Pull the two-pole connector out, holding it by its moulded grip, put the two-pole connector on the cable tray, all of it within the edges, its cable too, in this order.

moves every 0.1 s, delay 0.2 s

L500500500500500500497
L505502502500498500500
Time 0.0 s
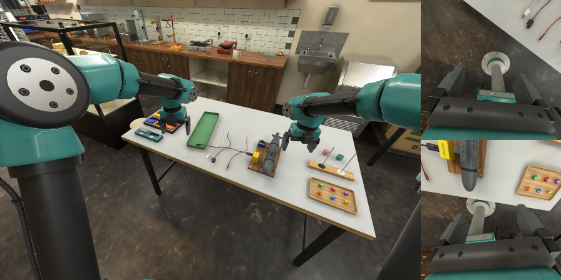C540 R585620375500600500599500490094 L458609391499600501600501491094

L514506504499495500494
L526511508499490499500
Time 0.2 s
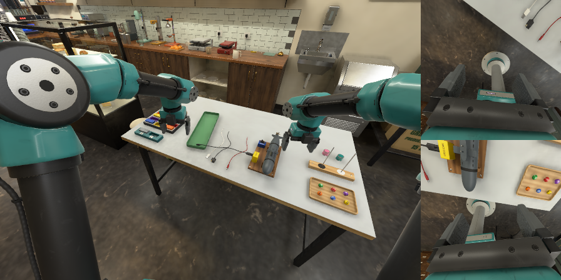C540 R585620375500600500599500490094 L458609391499600501600501492091

L536515512498485499493
L544519514498482499500
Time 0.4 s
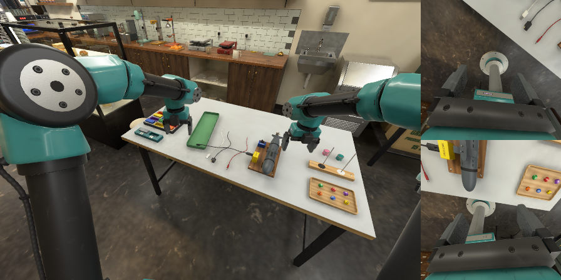C540 R585620374500600500599500490094 L462611392500600500600500497085

L550522516498481499493
L552522517498480498500
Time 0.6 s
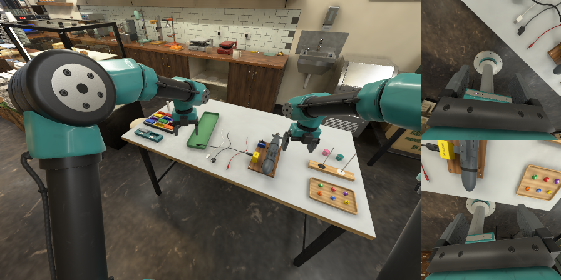C540 R585620374500600500599500490094 L471615395500600498600500510078

L552522517498479498494
L552522517498479499500
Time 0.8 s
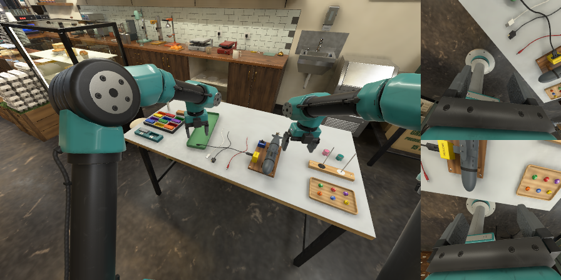C540 R585620374500600500599500490094 L482620399502600497597499525071

L552523516498480499493
L552523517498480498500
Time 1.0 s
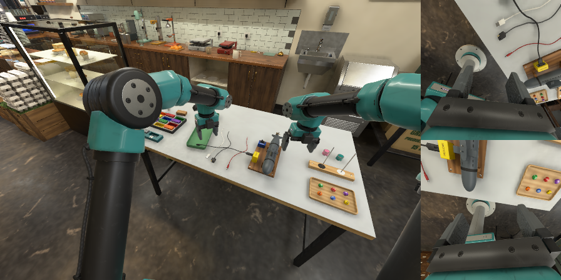C540 R585620374500600500599500490094 L494625403503600496592499540065

L552522517498479498493
L553523518498479498500
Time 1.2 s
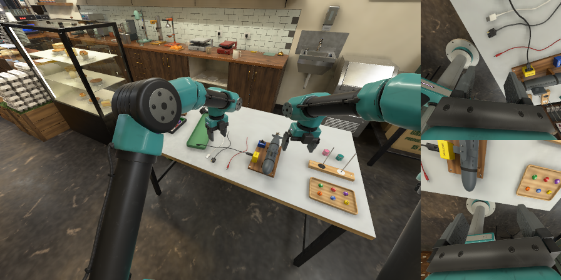C540 R585620374500600500599500490094 L505630406505600495584499554058

L553522517498479498493
L551524517498480498500
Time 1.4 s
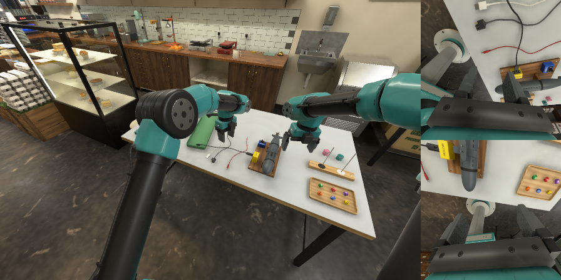C540 R585620374500600500599500490094 L517634410507600494574499567051

L549525516498481498500
L541528513499484499500
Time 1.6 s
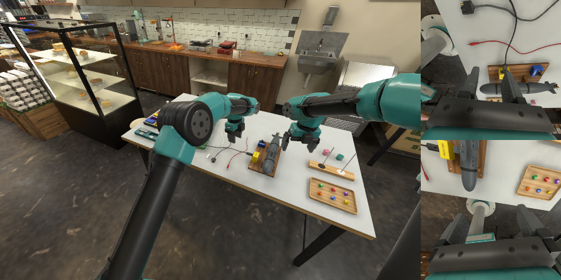C540 R585620374500600500599500490094 L529639414509599493562499578044

L530532508500489499500
L518529504500494499500
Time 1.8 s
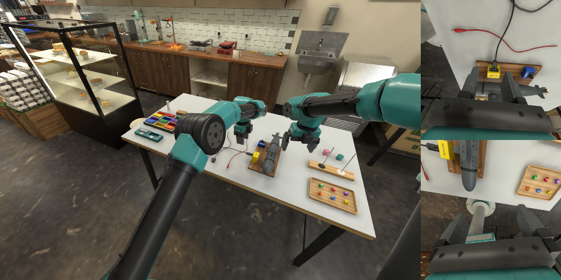C540 R585620374500600500599500490094 L539645418511599493551500586044

L508523501500498499497
L502513500500500500497
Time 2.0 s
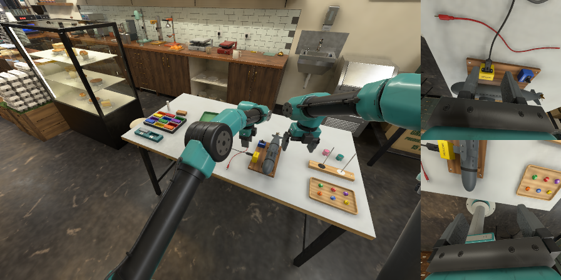C540 R585620374500600500599500490094 L545652419512599494545500590044

L501506500500500500500
hold
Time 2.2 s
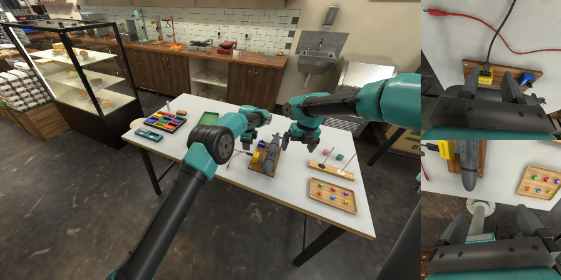C540 R585620374500600500599500490094 L546657419513599494544500590041

hold
hold
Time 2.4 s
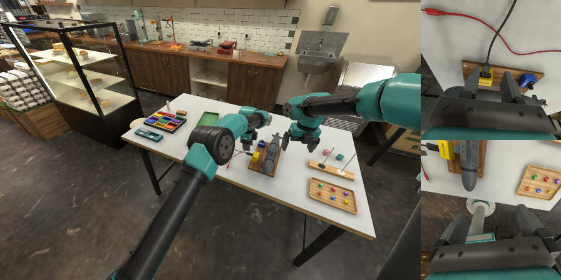C540 R585620374500600500599500490094 L546657419513599494544500590041

hold
L499507496
L499515493500500500496
L500517493
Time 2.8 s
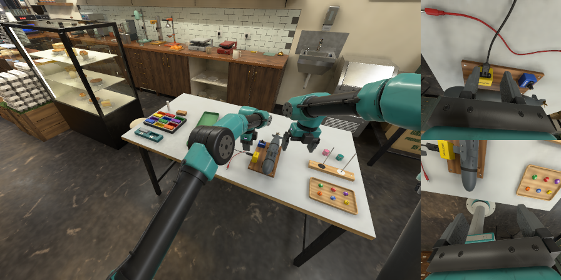C540 R585620374500600500599500490094 L546657419513599494544500590041

L501516495500500500495
L501515497
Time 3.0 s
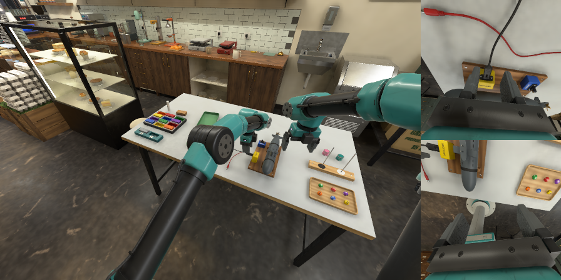C540 R585620374500600500599500490094 L546661418513599494544500590039

L501513498
hold
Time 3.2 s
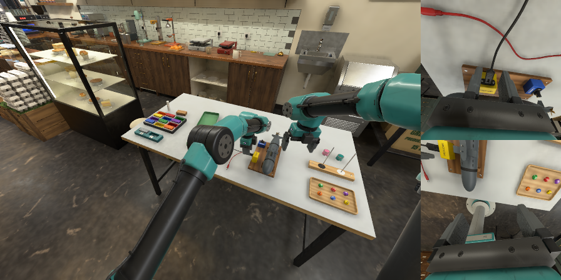C540 R585620374500600500599500490094 L546664416513599494544500590034

L500502500
hold
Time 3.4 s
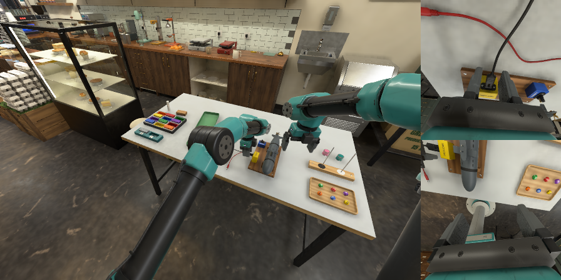C540 R585620374500600500599500490094 L546667416513599494544500590034

L500501500500500500466
hold
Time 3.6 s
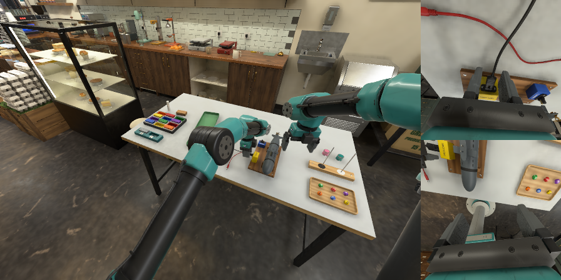C540 R585620374500600500599500490094 L546667416513599494544500590034

hold
hold
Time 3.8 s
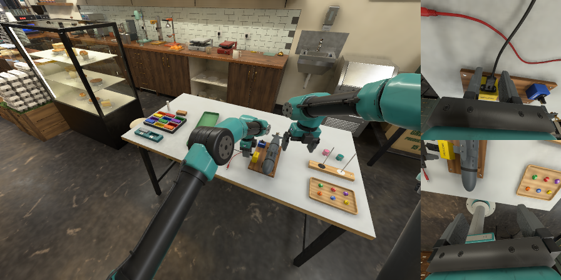C540 R585620374500600500599500490094 L546668416513599494544500590029

hold
hold
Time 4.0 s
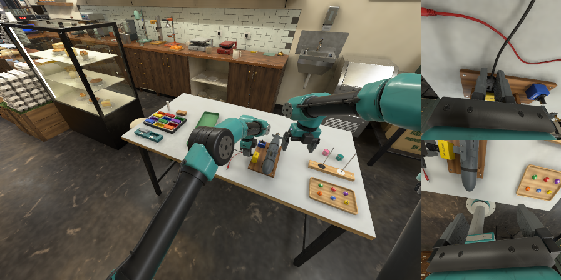C540 R585620374500600500599500490094 L546668416513599494544500590017

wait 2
L497500500
L493500502
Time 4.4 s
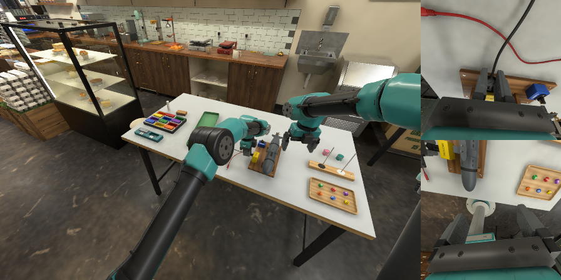C540 R585620374500600500599500490094 L546668416513599494544500590016

L489500504
L484500507
R500500500 L478500510
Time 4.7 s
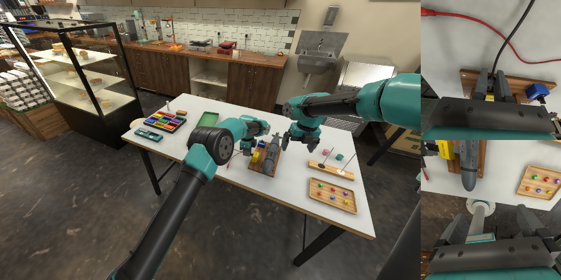C540 R585620374499600500599500490094 L546668416513599494544500590016

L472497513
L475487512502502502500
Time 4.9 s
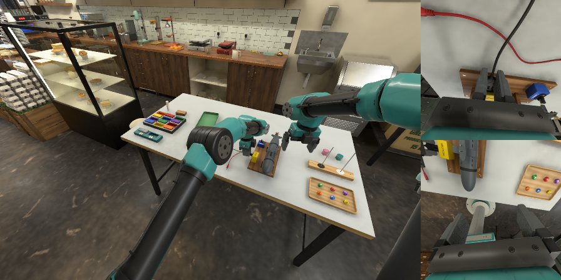C540 R585620375499600500600501490094 L545668417514599493544500590016

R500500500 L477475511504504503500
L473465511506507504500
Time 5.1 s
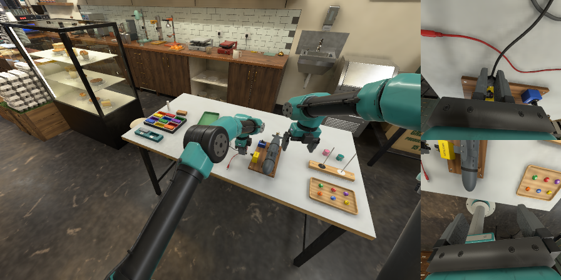C540 R585620374499600500600500490094 L539668420513599494543500590016

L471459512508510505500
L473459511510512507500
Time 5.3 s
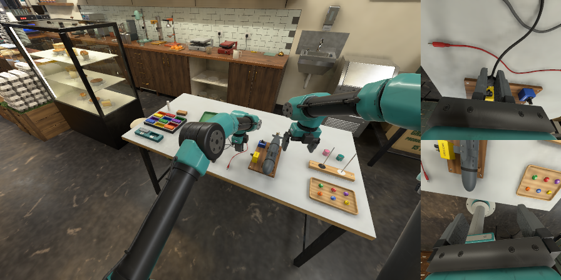C540 R585620374499600500599500490094 L534662422511599496546498589017

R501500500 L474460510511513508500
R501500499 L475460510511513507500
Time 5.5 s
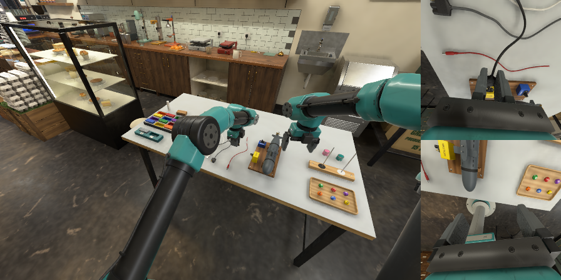C540 R585620375499600500599500490094 L527653425507600502553495585016

L475460511510513507500
L474459511511513508500
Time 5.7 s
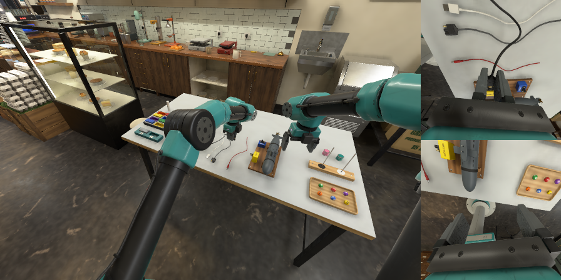C540 R585620375499600500599501490094 L521644427501600510562492578016

L475460511511513508500
L475459510511513507500
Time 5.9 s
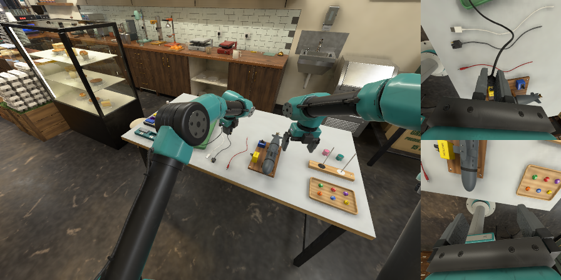C540 R585620374499600500599501490094 L516635429498598517570489571016

L474458511511513507500
L474459511511513507500
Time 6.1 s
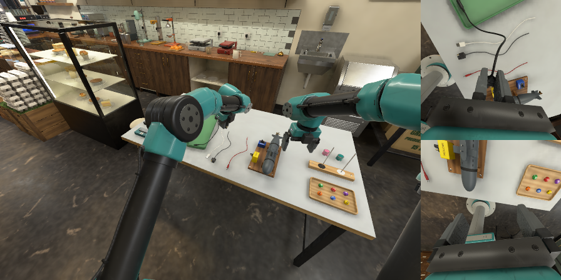C540 R585620374499600500599501490094 L510626431494596526577488563016

L475461511511513508500
L475462511511513508500
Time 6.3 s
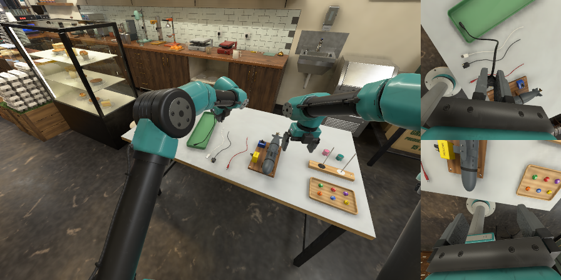C540 R585620374499600500599501490094 L504617434492593535584488553016

L477467511511513507500
L477473511511513507500
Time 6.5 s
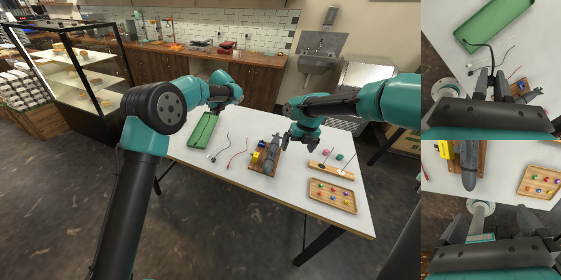C540 R585620374499600500599501490094 L499608436490590543589489544016

L478482511511513507500
L478489512511514507500
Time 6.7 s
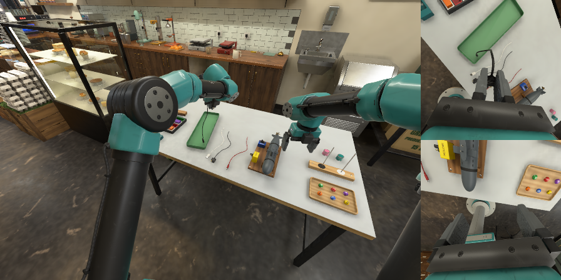C540 R585620374499600500599501490094 L494601438490585551594491534016

L480493512511514507500
L480496512511513507500
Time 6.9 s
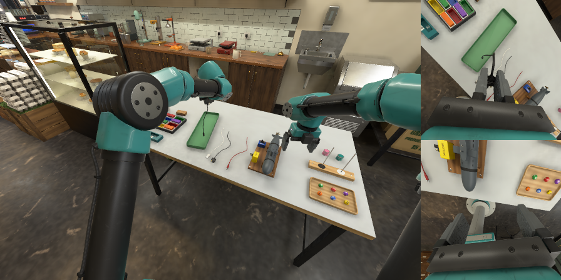C540 R585620374499600500599501490094 L489596441491580559597494523016

L481498512511512506500
L483499510509511505500
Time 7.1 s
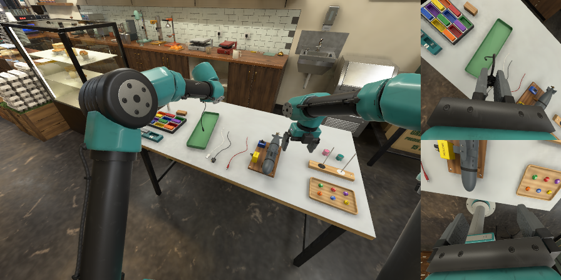C540 R585620374499600500599501490094 L484595443493575566599499512016

L487500507507509504500
L494501504504505502500
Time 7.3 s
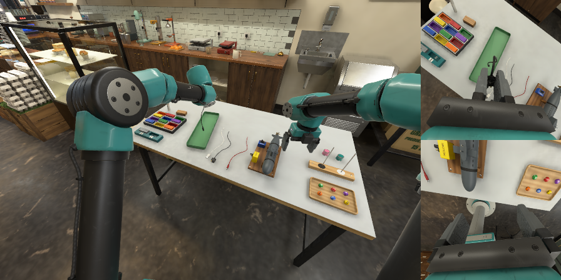C540 R585620374499600500599501490094 L480594446496569573600503503016

hold
hold
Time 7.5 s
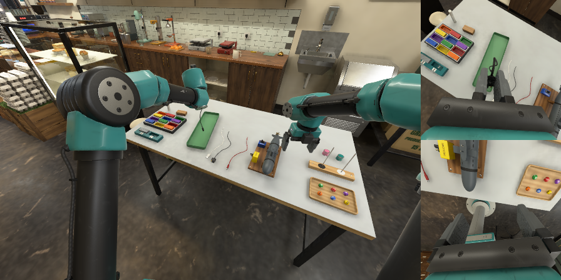C540 R585620374499600500599501490094 L477594447499565576600506496016

hold
hold
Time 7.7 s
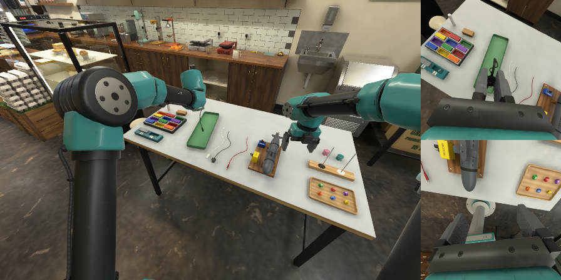C540 R585620374499600500599500490094 L477594448500564577600507495016

hold
hold
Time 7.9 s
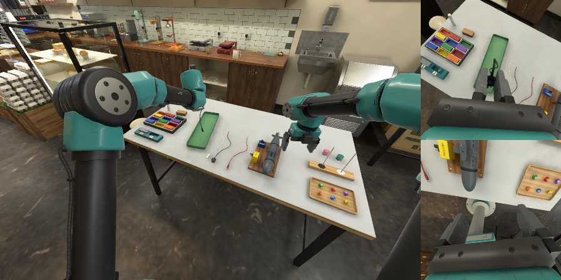C540 R585620374500600500599500490094 L477594448500564577600507495016

hold
hold
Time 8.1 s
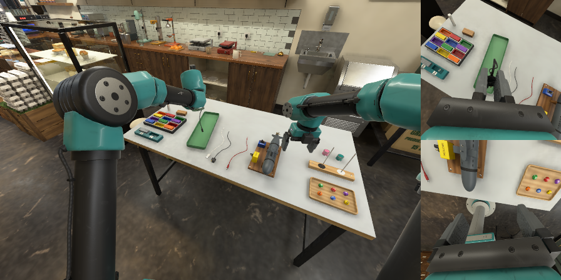C540 R585620374500600500599500490094 L477594448499564577600507495016

hold
hold
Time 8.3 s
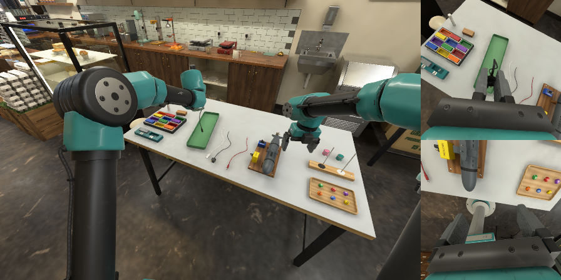C540 R585620374500600500599500490094 L477594448499564577600507495016

hold
hold
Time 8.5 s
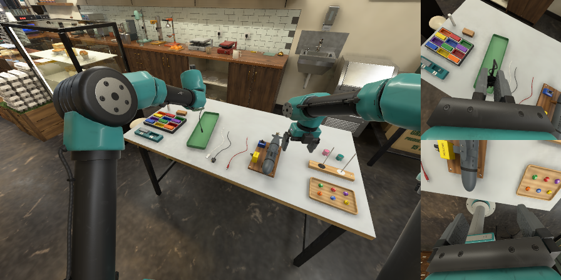C540 R585620374500600500599500490094 L477594448499564577600507495016

hold
hold
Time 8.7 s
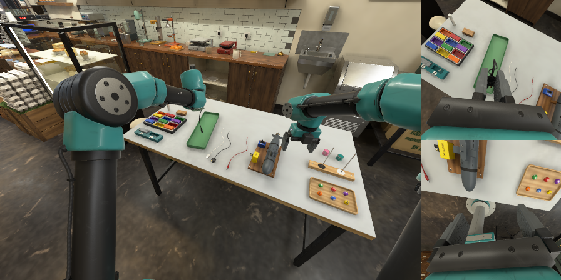C540 R585620374500600500599500490094 L477594448499564577600507495016

hold
hold
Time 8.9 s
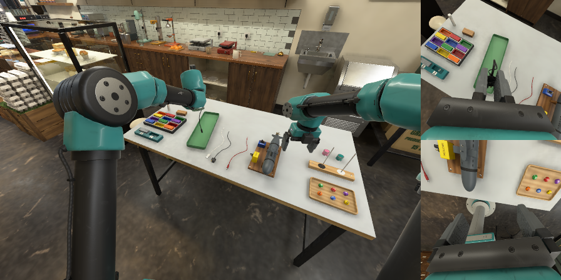C540 R585620374500600500599500490094 L477594448499564577600507495016

hold
hold
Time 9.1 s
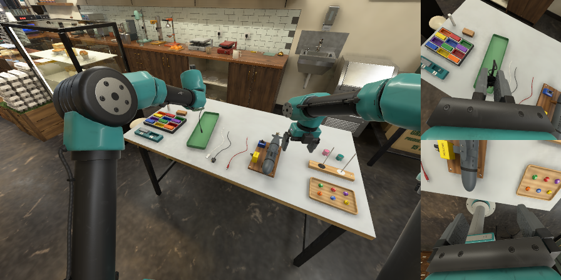C540 R585620374500600500599500490094 L477594448499564577600507495016

hold
L504503518504499500500
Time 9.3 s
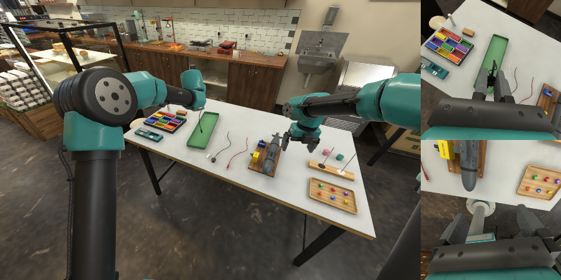C540 R585620374500600500599500490094 L477594448499564577600507495016

L509507537507499500500
L512510545508499500500
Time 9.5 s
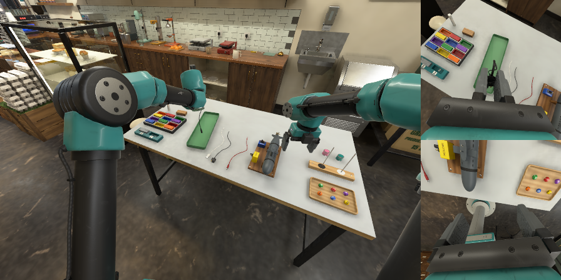C540 R585620374500600500599500490094 L477594448499564577600507495016

L511507544508498499500
L511509545508498499500
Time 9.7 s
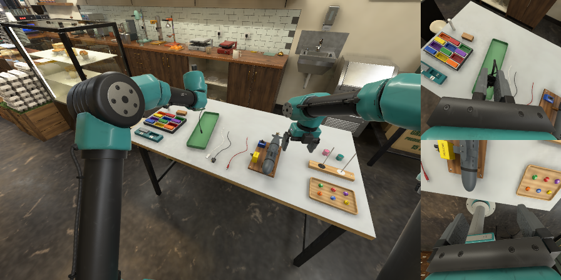C540 R585620374500600500599500490094 L478596456499560580600507496016

L511508544509499499500
L512508546509499499500
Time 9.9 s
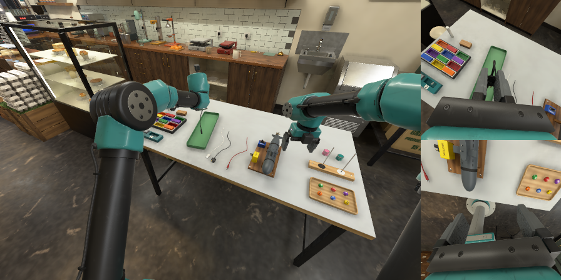C540 R585620374500600500599500490094 L481597466498555583600507498016

L510511541508499500500
L504527520505499500500
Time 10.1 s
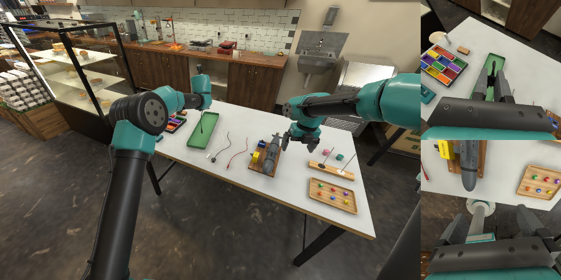C540 R585620374500600500599500490094 L483599475497550586600506499016

L498542498501499500500
L495541485494501500500
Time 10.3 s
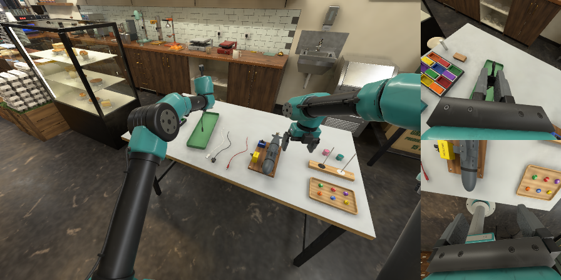C540 R585620374500600500599500490094 L485601484497546589600506500016

L494534481487503501500
L493529479483503501500
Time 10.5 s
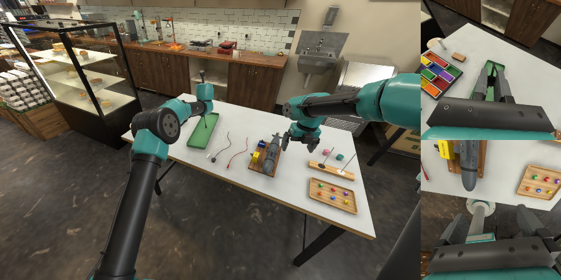C540 R585620374500600500599500490094 L485610484496544590600506502016

L493529479482503501500
L493530479482503502500
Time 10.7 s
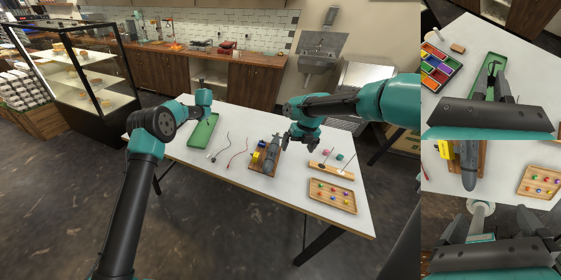C540 R585620374500600500599500490094 L484618480498552585600507498016

L493531479482503502500
L494530479482503502500
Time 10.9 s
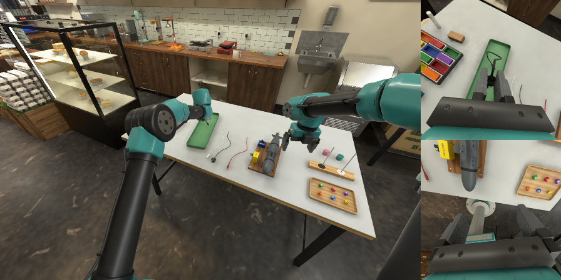C540 R585620374499600500599500490094 L482624476499563578600507495016

L494530479482503502500
L495530479482503501500
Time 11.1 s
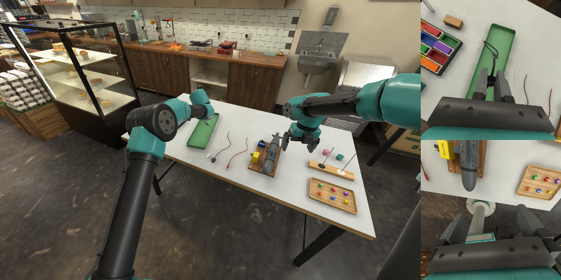C540 R585620374499600500599500490094 L480631471500573569599507492016

L495531479482503501500
L494530480482503502500
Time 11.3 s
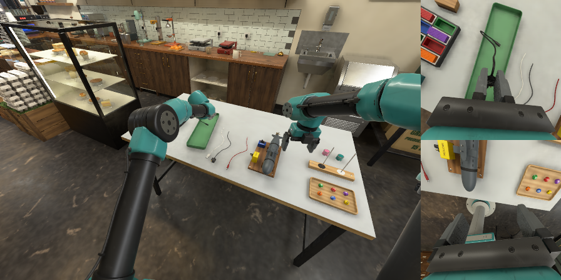C540 R585620374500600500599500490094 L479637467501581559599507488016

L494530480482503502500
L494530480482503501500
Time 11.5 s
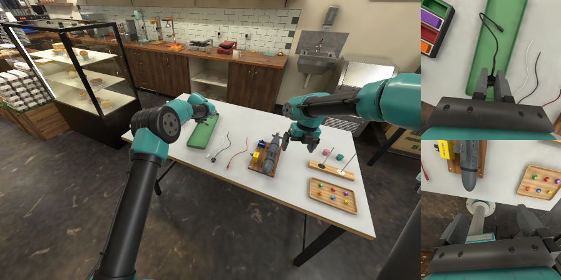C540 R585620374500600500599500490094 L478644462502588547599506485016

L494529481483503501500
L493531482483503502500
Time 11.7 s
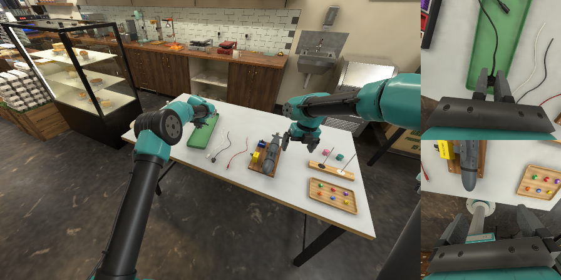C540 R585620374500600500599500490094 L477651458501594535598505482016

L493530482483503502500
L495524485486503501500
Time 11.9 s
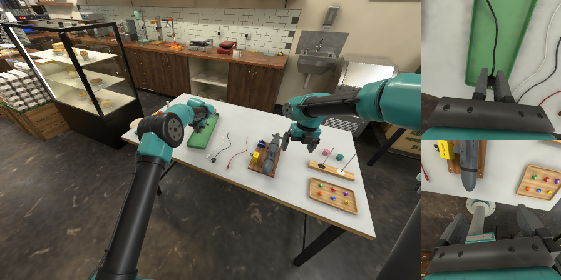C540 R585620374500600500599500490094 L475657454502597523598503479016

L497516489490502501500
L498509494494501501500
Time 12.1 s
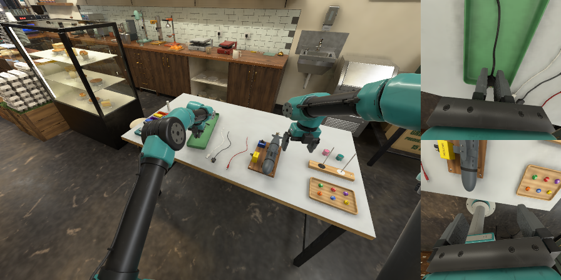C540 R585620374500600500599500490094 L474664449501600510597502477016

hold
hold
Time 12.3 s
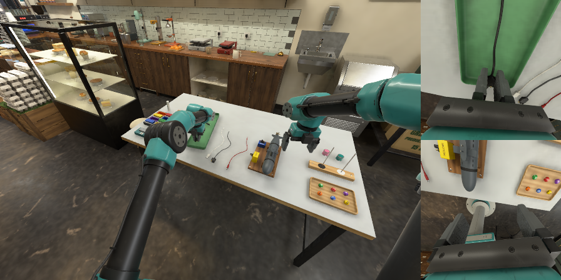C540 R585620374500600500599500490094 L473668447500600502597500475016

hold
hold
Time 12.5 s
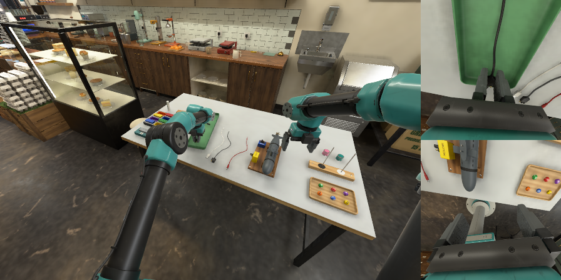C540 R585620374500600500599500490094 L473668447500600500597500475016

hold
hold
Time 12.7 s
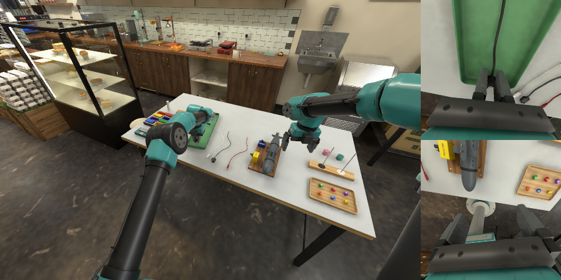C540 R585620374500600500599500490094 L473668447500600500597500475016

L502500494
L505499488
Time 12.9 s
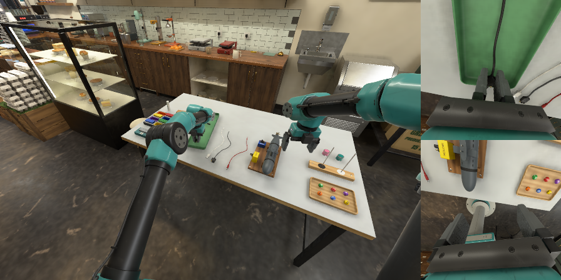C540 R585620374500600500599500490094 L473669447500600500597500475016

L507498485
L508499485
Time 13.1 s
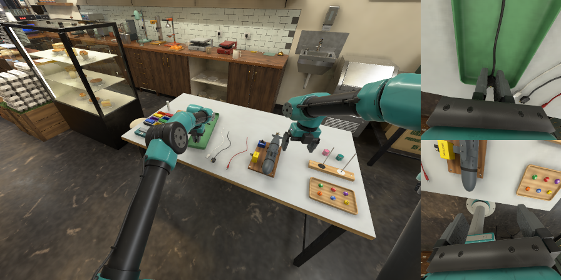C540 R585620374500600500599500490094 L473669446500600500597500475016

L507499486
L506498488
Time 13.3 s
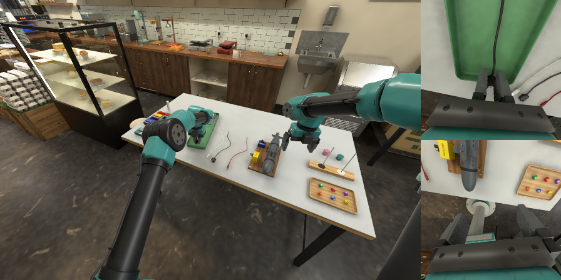C540 R585620374499600500599500490094 L475668442500600500597500475016

L503499493
hold
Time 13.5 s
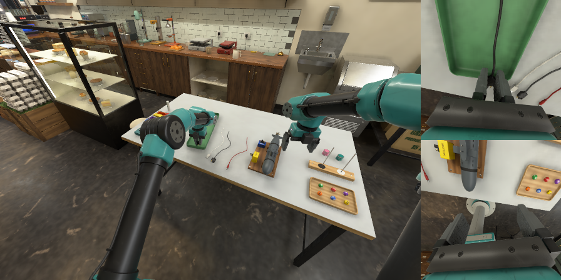C540 R585620374499600500599500490094 L476668439500600500597500475016

hold
hold
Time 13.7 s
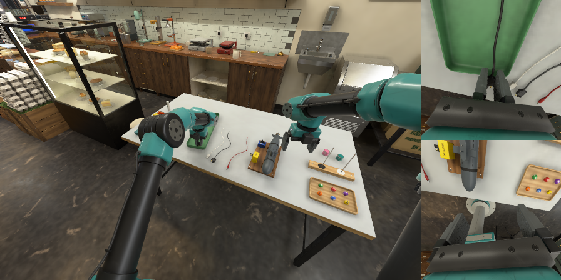C540 R585620374499600500599500490094 L477668438500600500597500475016

L500501506
L499503512
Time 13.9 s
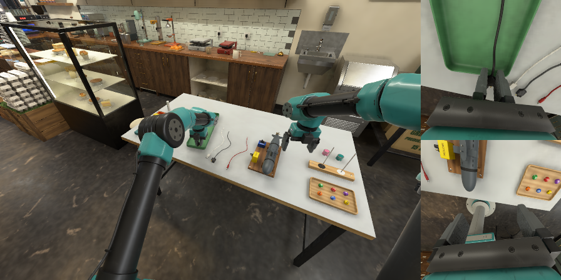C540 R585620374500600500599500490094 L477668438500600500597500475016

L499505516500499500500
L499506515
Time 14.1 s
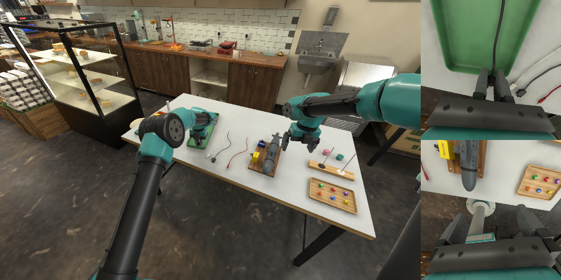C540 R585620374500600500599500490094 L477668439500600500597500475016

L500510511
L500512506
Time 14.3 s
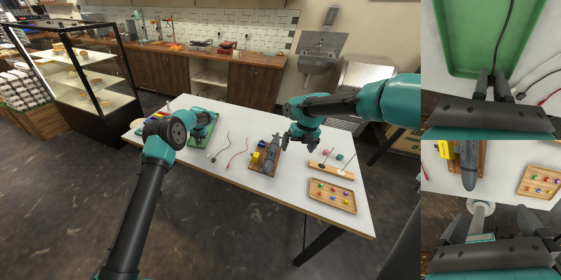C540 R585620374500600500599500490094 L477669442500600500597500475016

L501513502
L501510501
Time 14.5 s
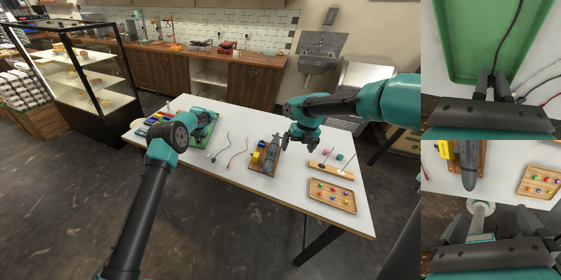C540 R585620374500600500599500490094 L477671445500600500597500476016

L500506500
L500502500
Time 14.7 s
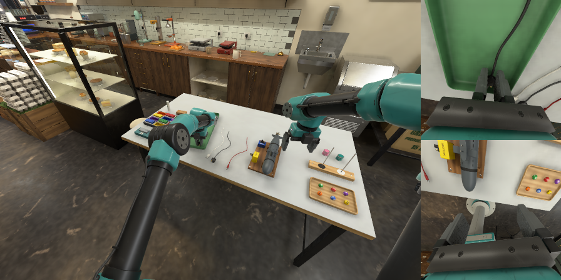C540 R585620374500600500599500490094 L477674445500600500597500476016

hold
hold
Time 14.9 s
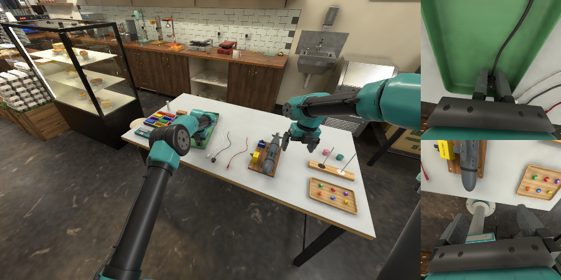C540 R585620374500600500599500490094 L477675445500600500597500476016

hold
hold
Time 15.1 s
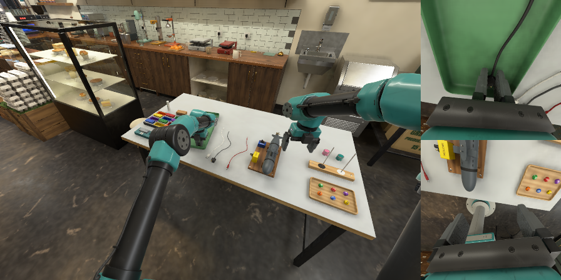C540 R585620374500600500599500490094 L477675445500600500597500476016

hold
hold
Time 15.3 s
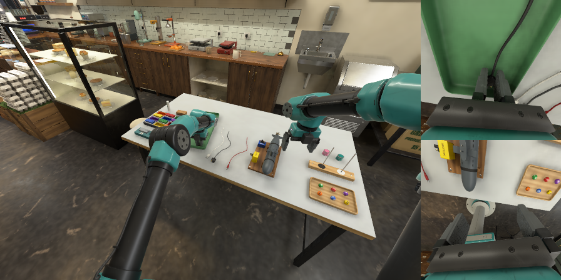C540 R585620374500600500599500490094 L477675445500600500597500476016

hold
hold
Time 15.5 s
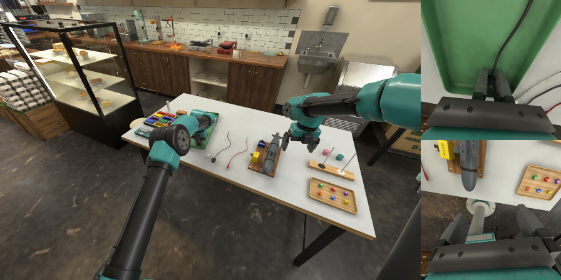C540 R585620374500600500599500490094 L477675445500600500597500476016

hold
hold
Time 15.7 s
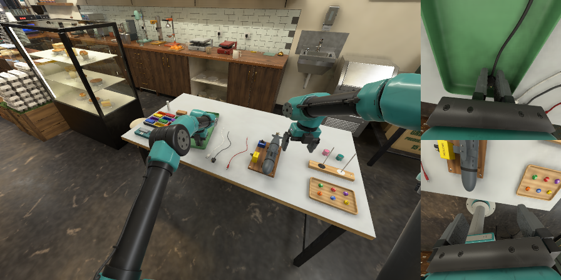C540 R585620374500600500599500490094 L477675445500600500597500476016

hold
hold
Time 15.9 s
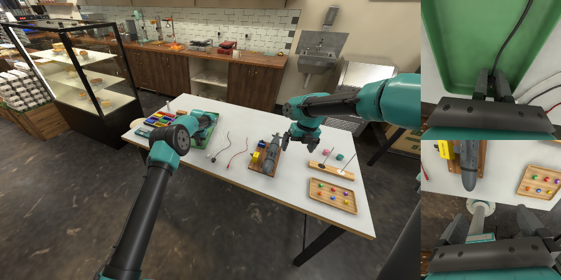C540 R585620374500600500599500490094 L477675445500600500597500476016

hold
L500500500500500500516
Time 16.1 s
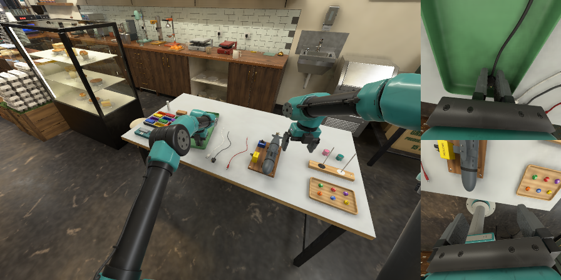C540 R585620374500600500599500490094 L477675445500600500597500476016

hold
hold
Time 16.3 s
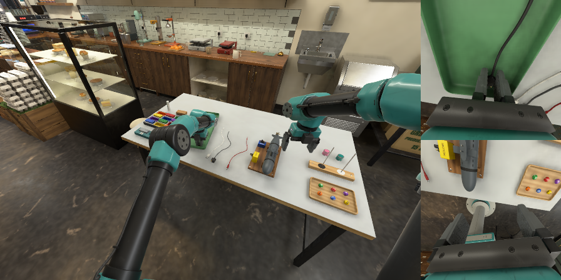C540 R585620374500600500599500490094 L477675445500600500597500476016

hold
L500496500
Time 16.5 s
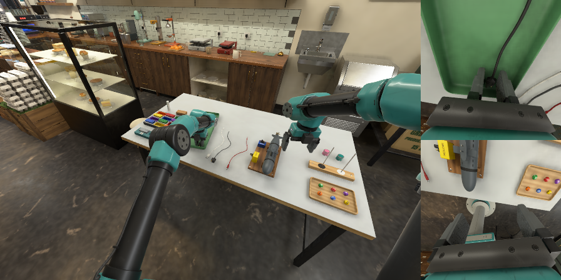C540 R585620374500600500599500490094 L477675445500600500597500476030

L500488500
L500477499500500500505
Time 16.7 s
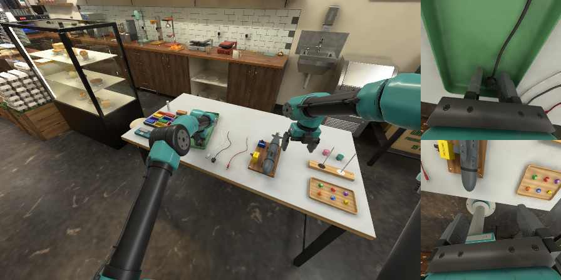C540 R585620374500600500599500490094 L477675445500600500597500476032

L499466496
L498460490500500500521
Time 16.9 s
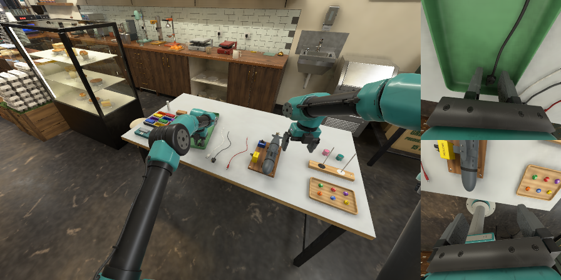C540 R585620374500600500599500490094 L477673445500600500597500476032

L497458482
L496459476500500500523
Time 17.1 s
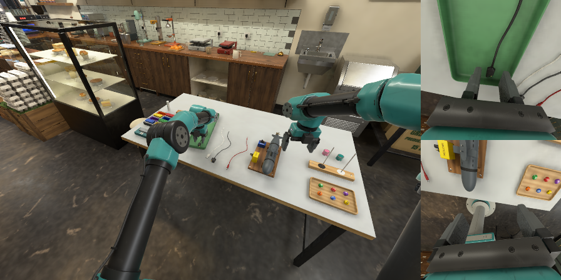C540 R585620374500600500599500490094 L477666444500600500597500476037

L496463475
L496469479499500500513
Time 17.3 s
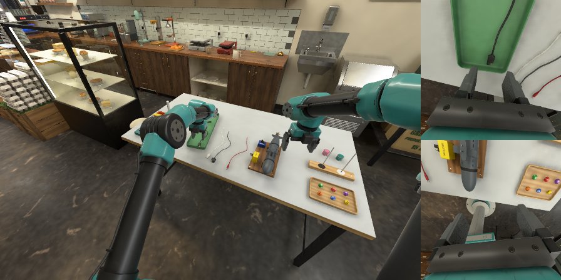C540 R585620374499600500599500490094 L476657441500600500597500476053

L497477484
L499488491
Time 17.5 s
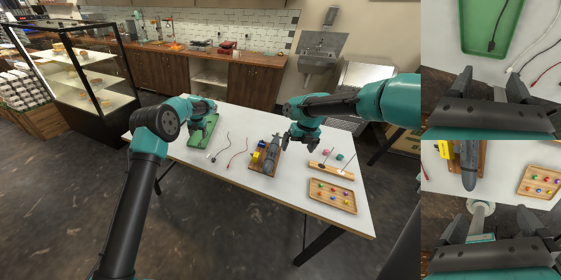C540 R585620374499600500599501490094 L475649435500600501597500475069

L500495496
hold
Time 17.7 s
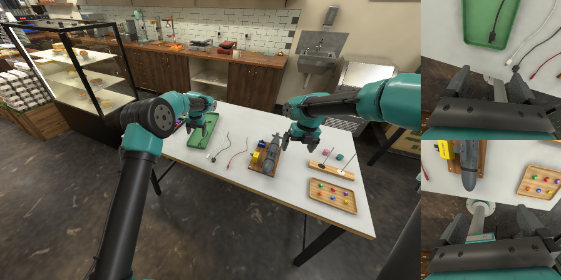C540 R585620374499600500599501490094 L475643431500600500597500476075

hold
hold
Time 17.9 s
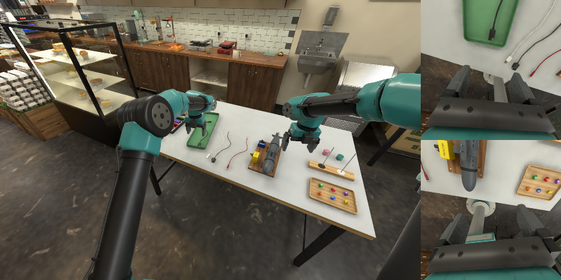C540 R585620374499600500599500490094 L475642430500600500597500476075

hold
hold
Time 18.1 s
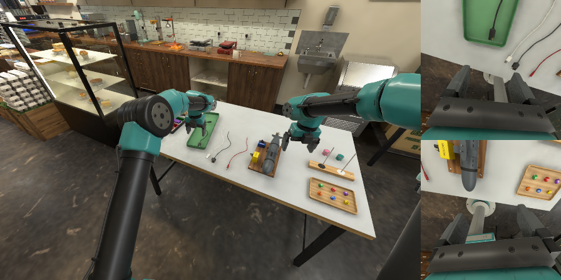C540 R585620374500600500599500490094 L475642430500600500597500476075

hold
hold
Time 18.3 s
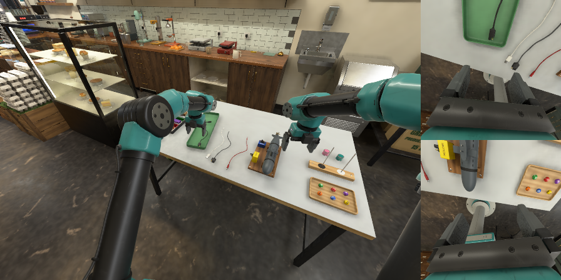C540 R585620374500600500599500490094 L475642430500600500597500476075

hold
hold
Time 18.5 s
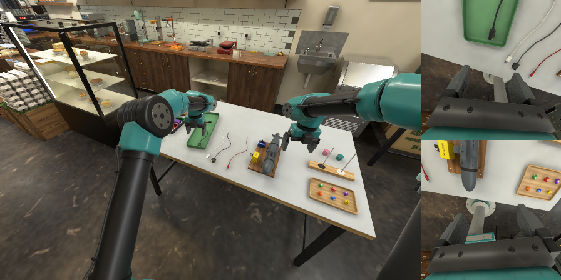C540 R585620374500600500599500490094 L475642430500600500597500476075

hold
hold
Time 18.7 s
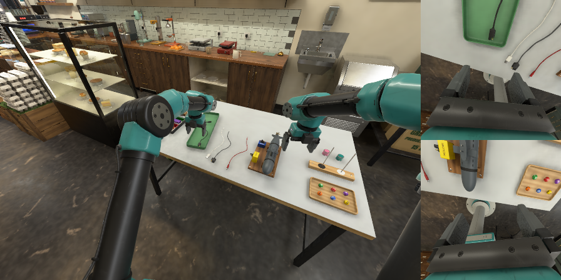C540 R585620374500600500599500490094 L475642430500600500597500476075

done
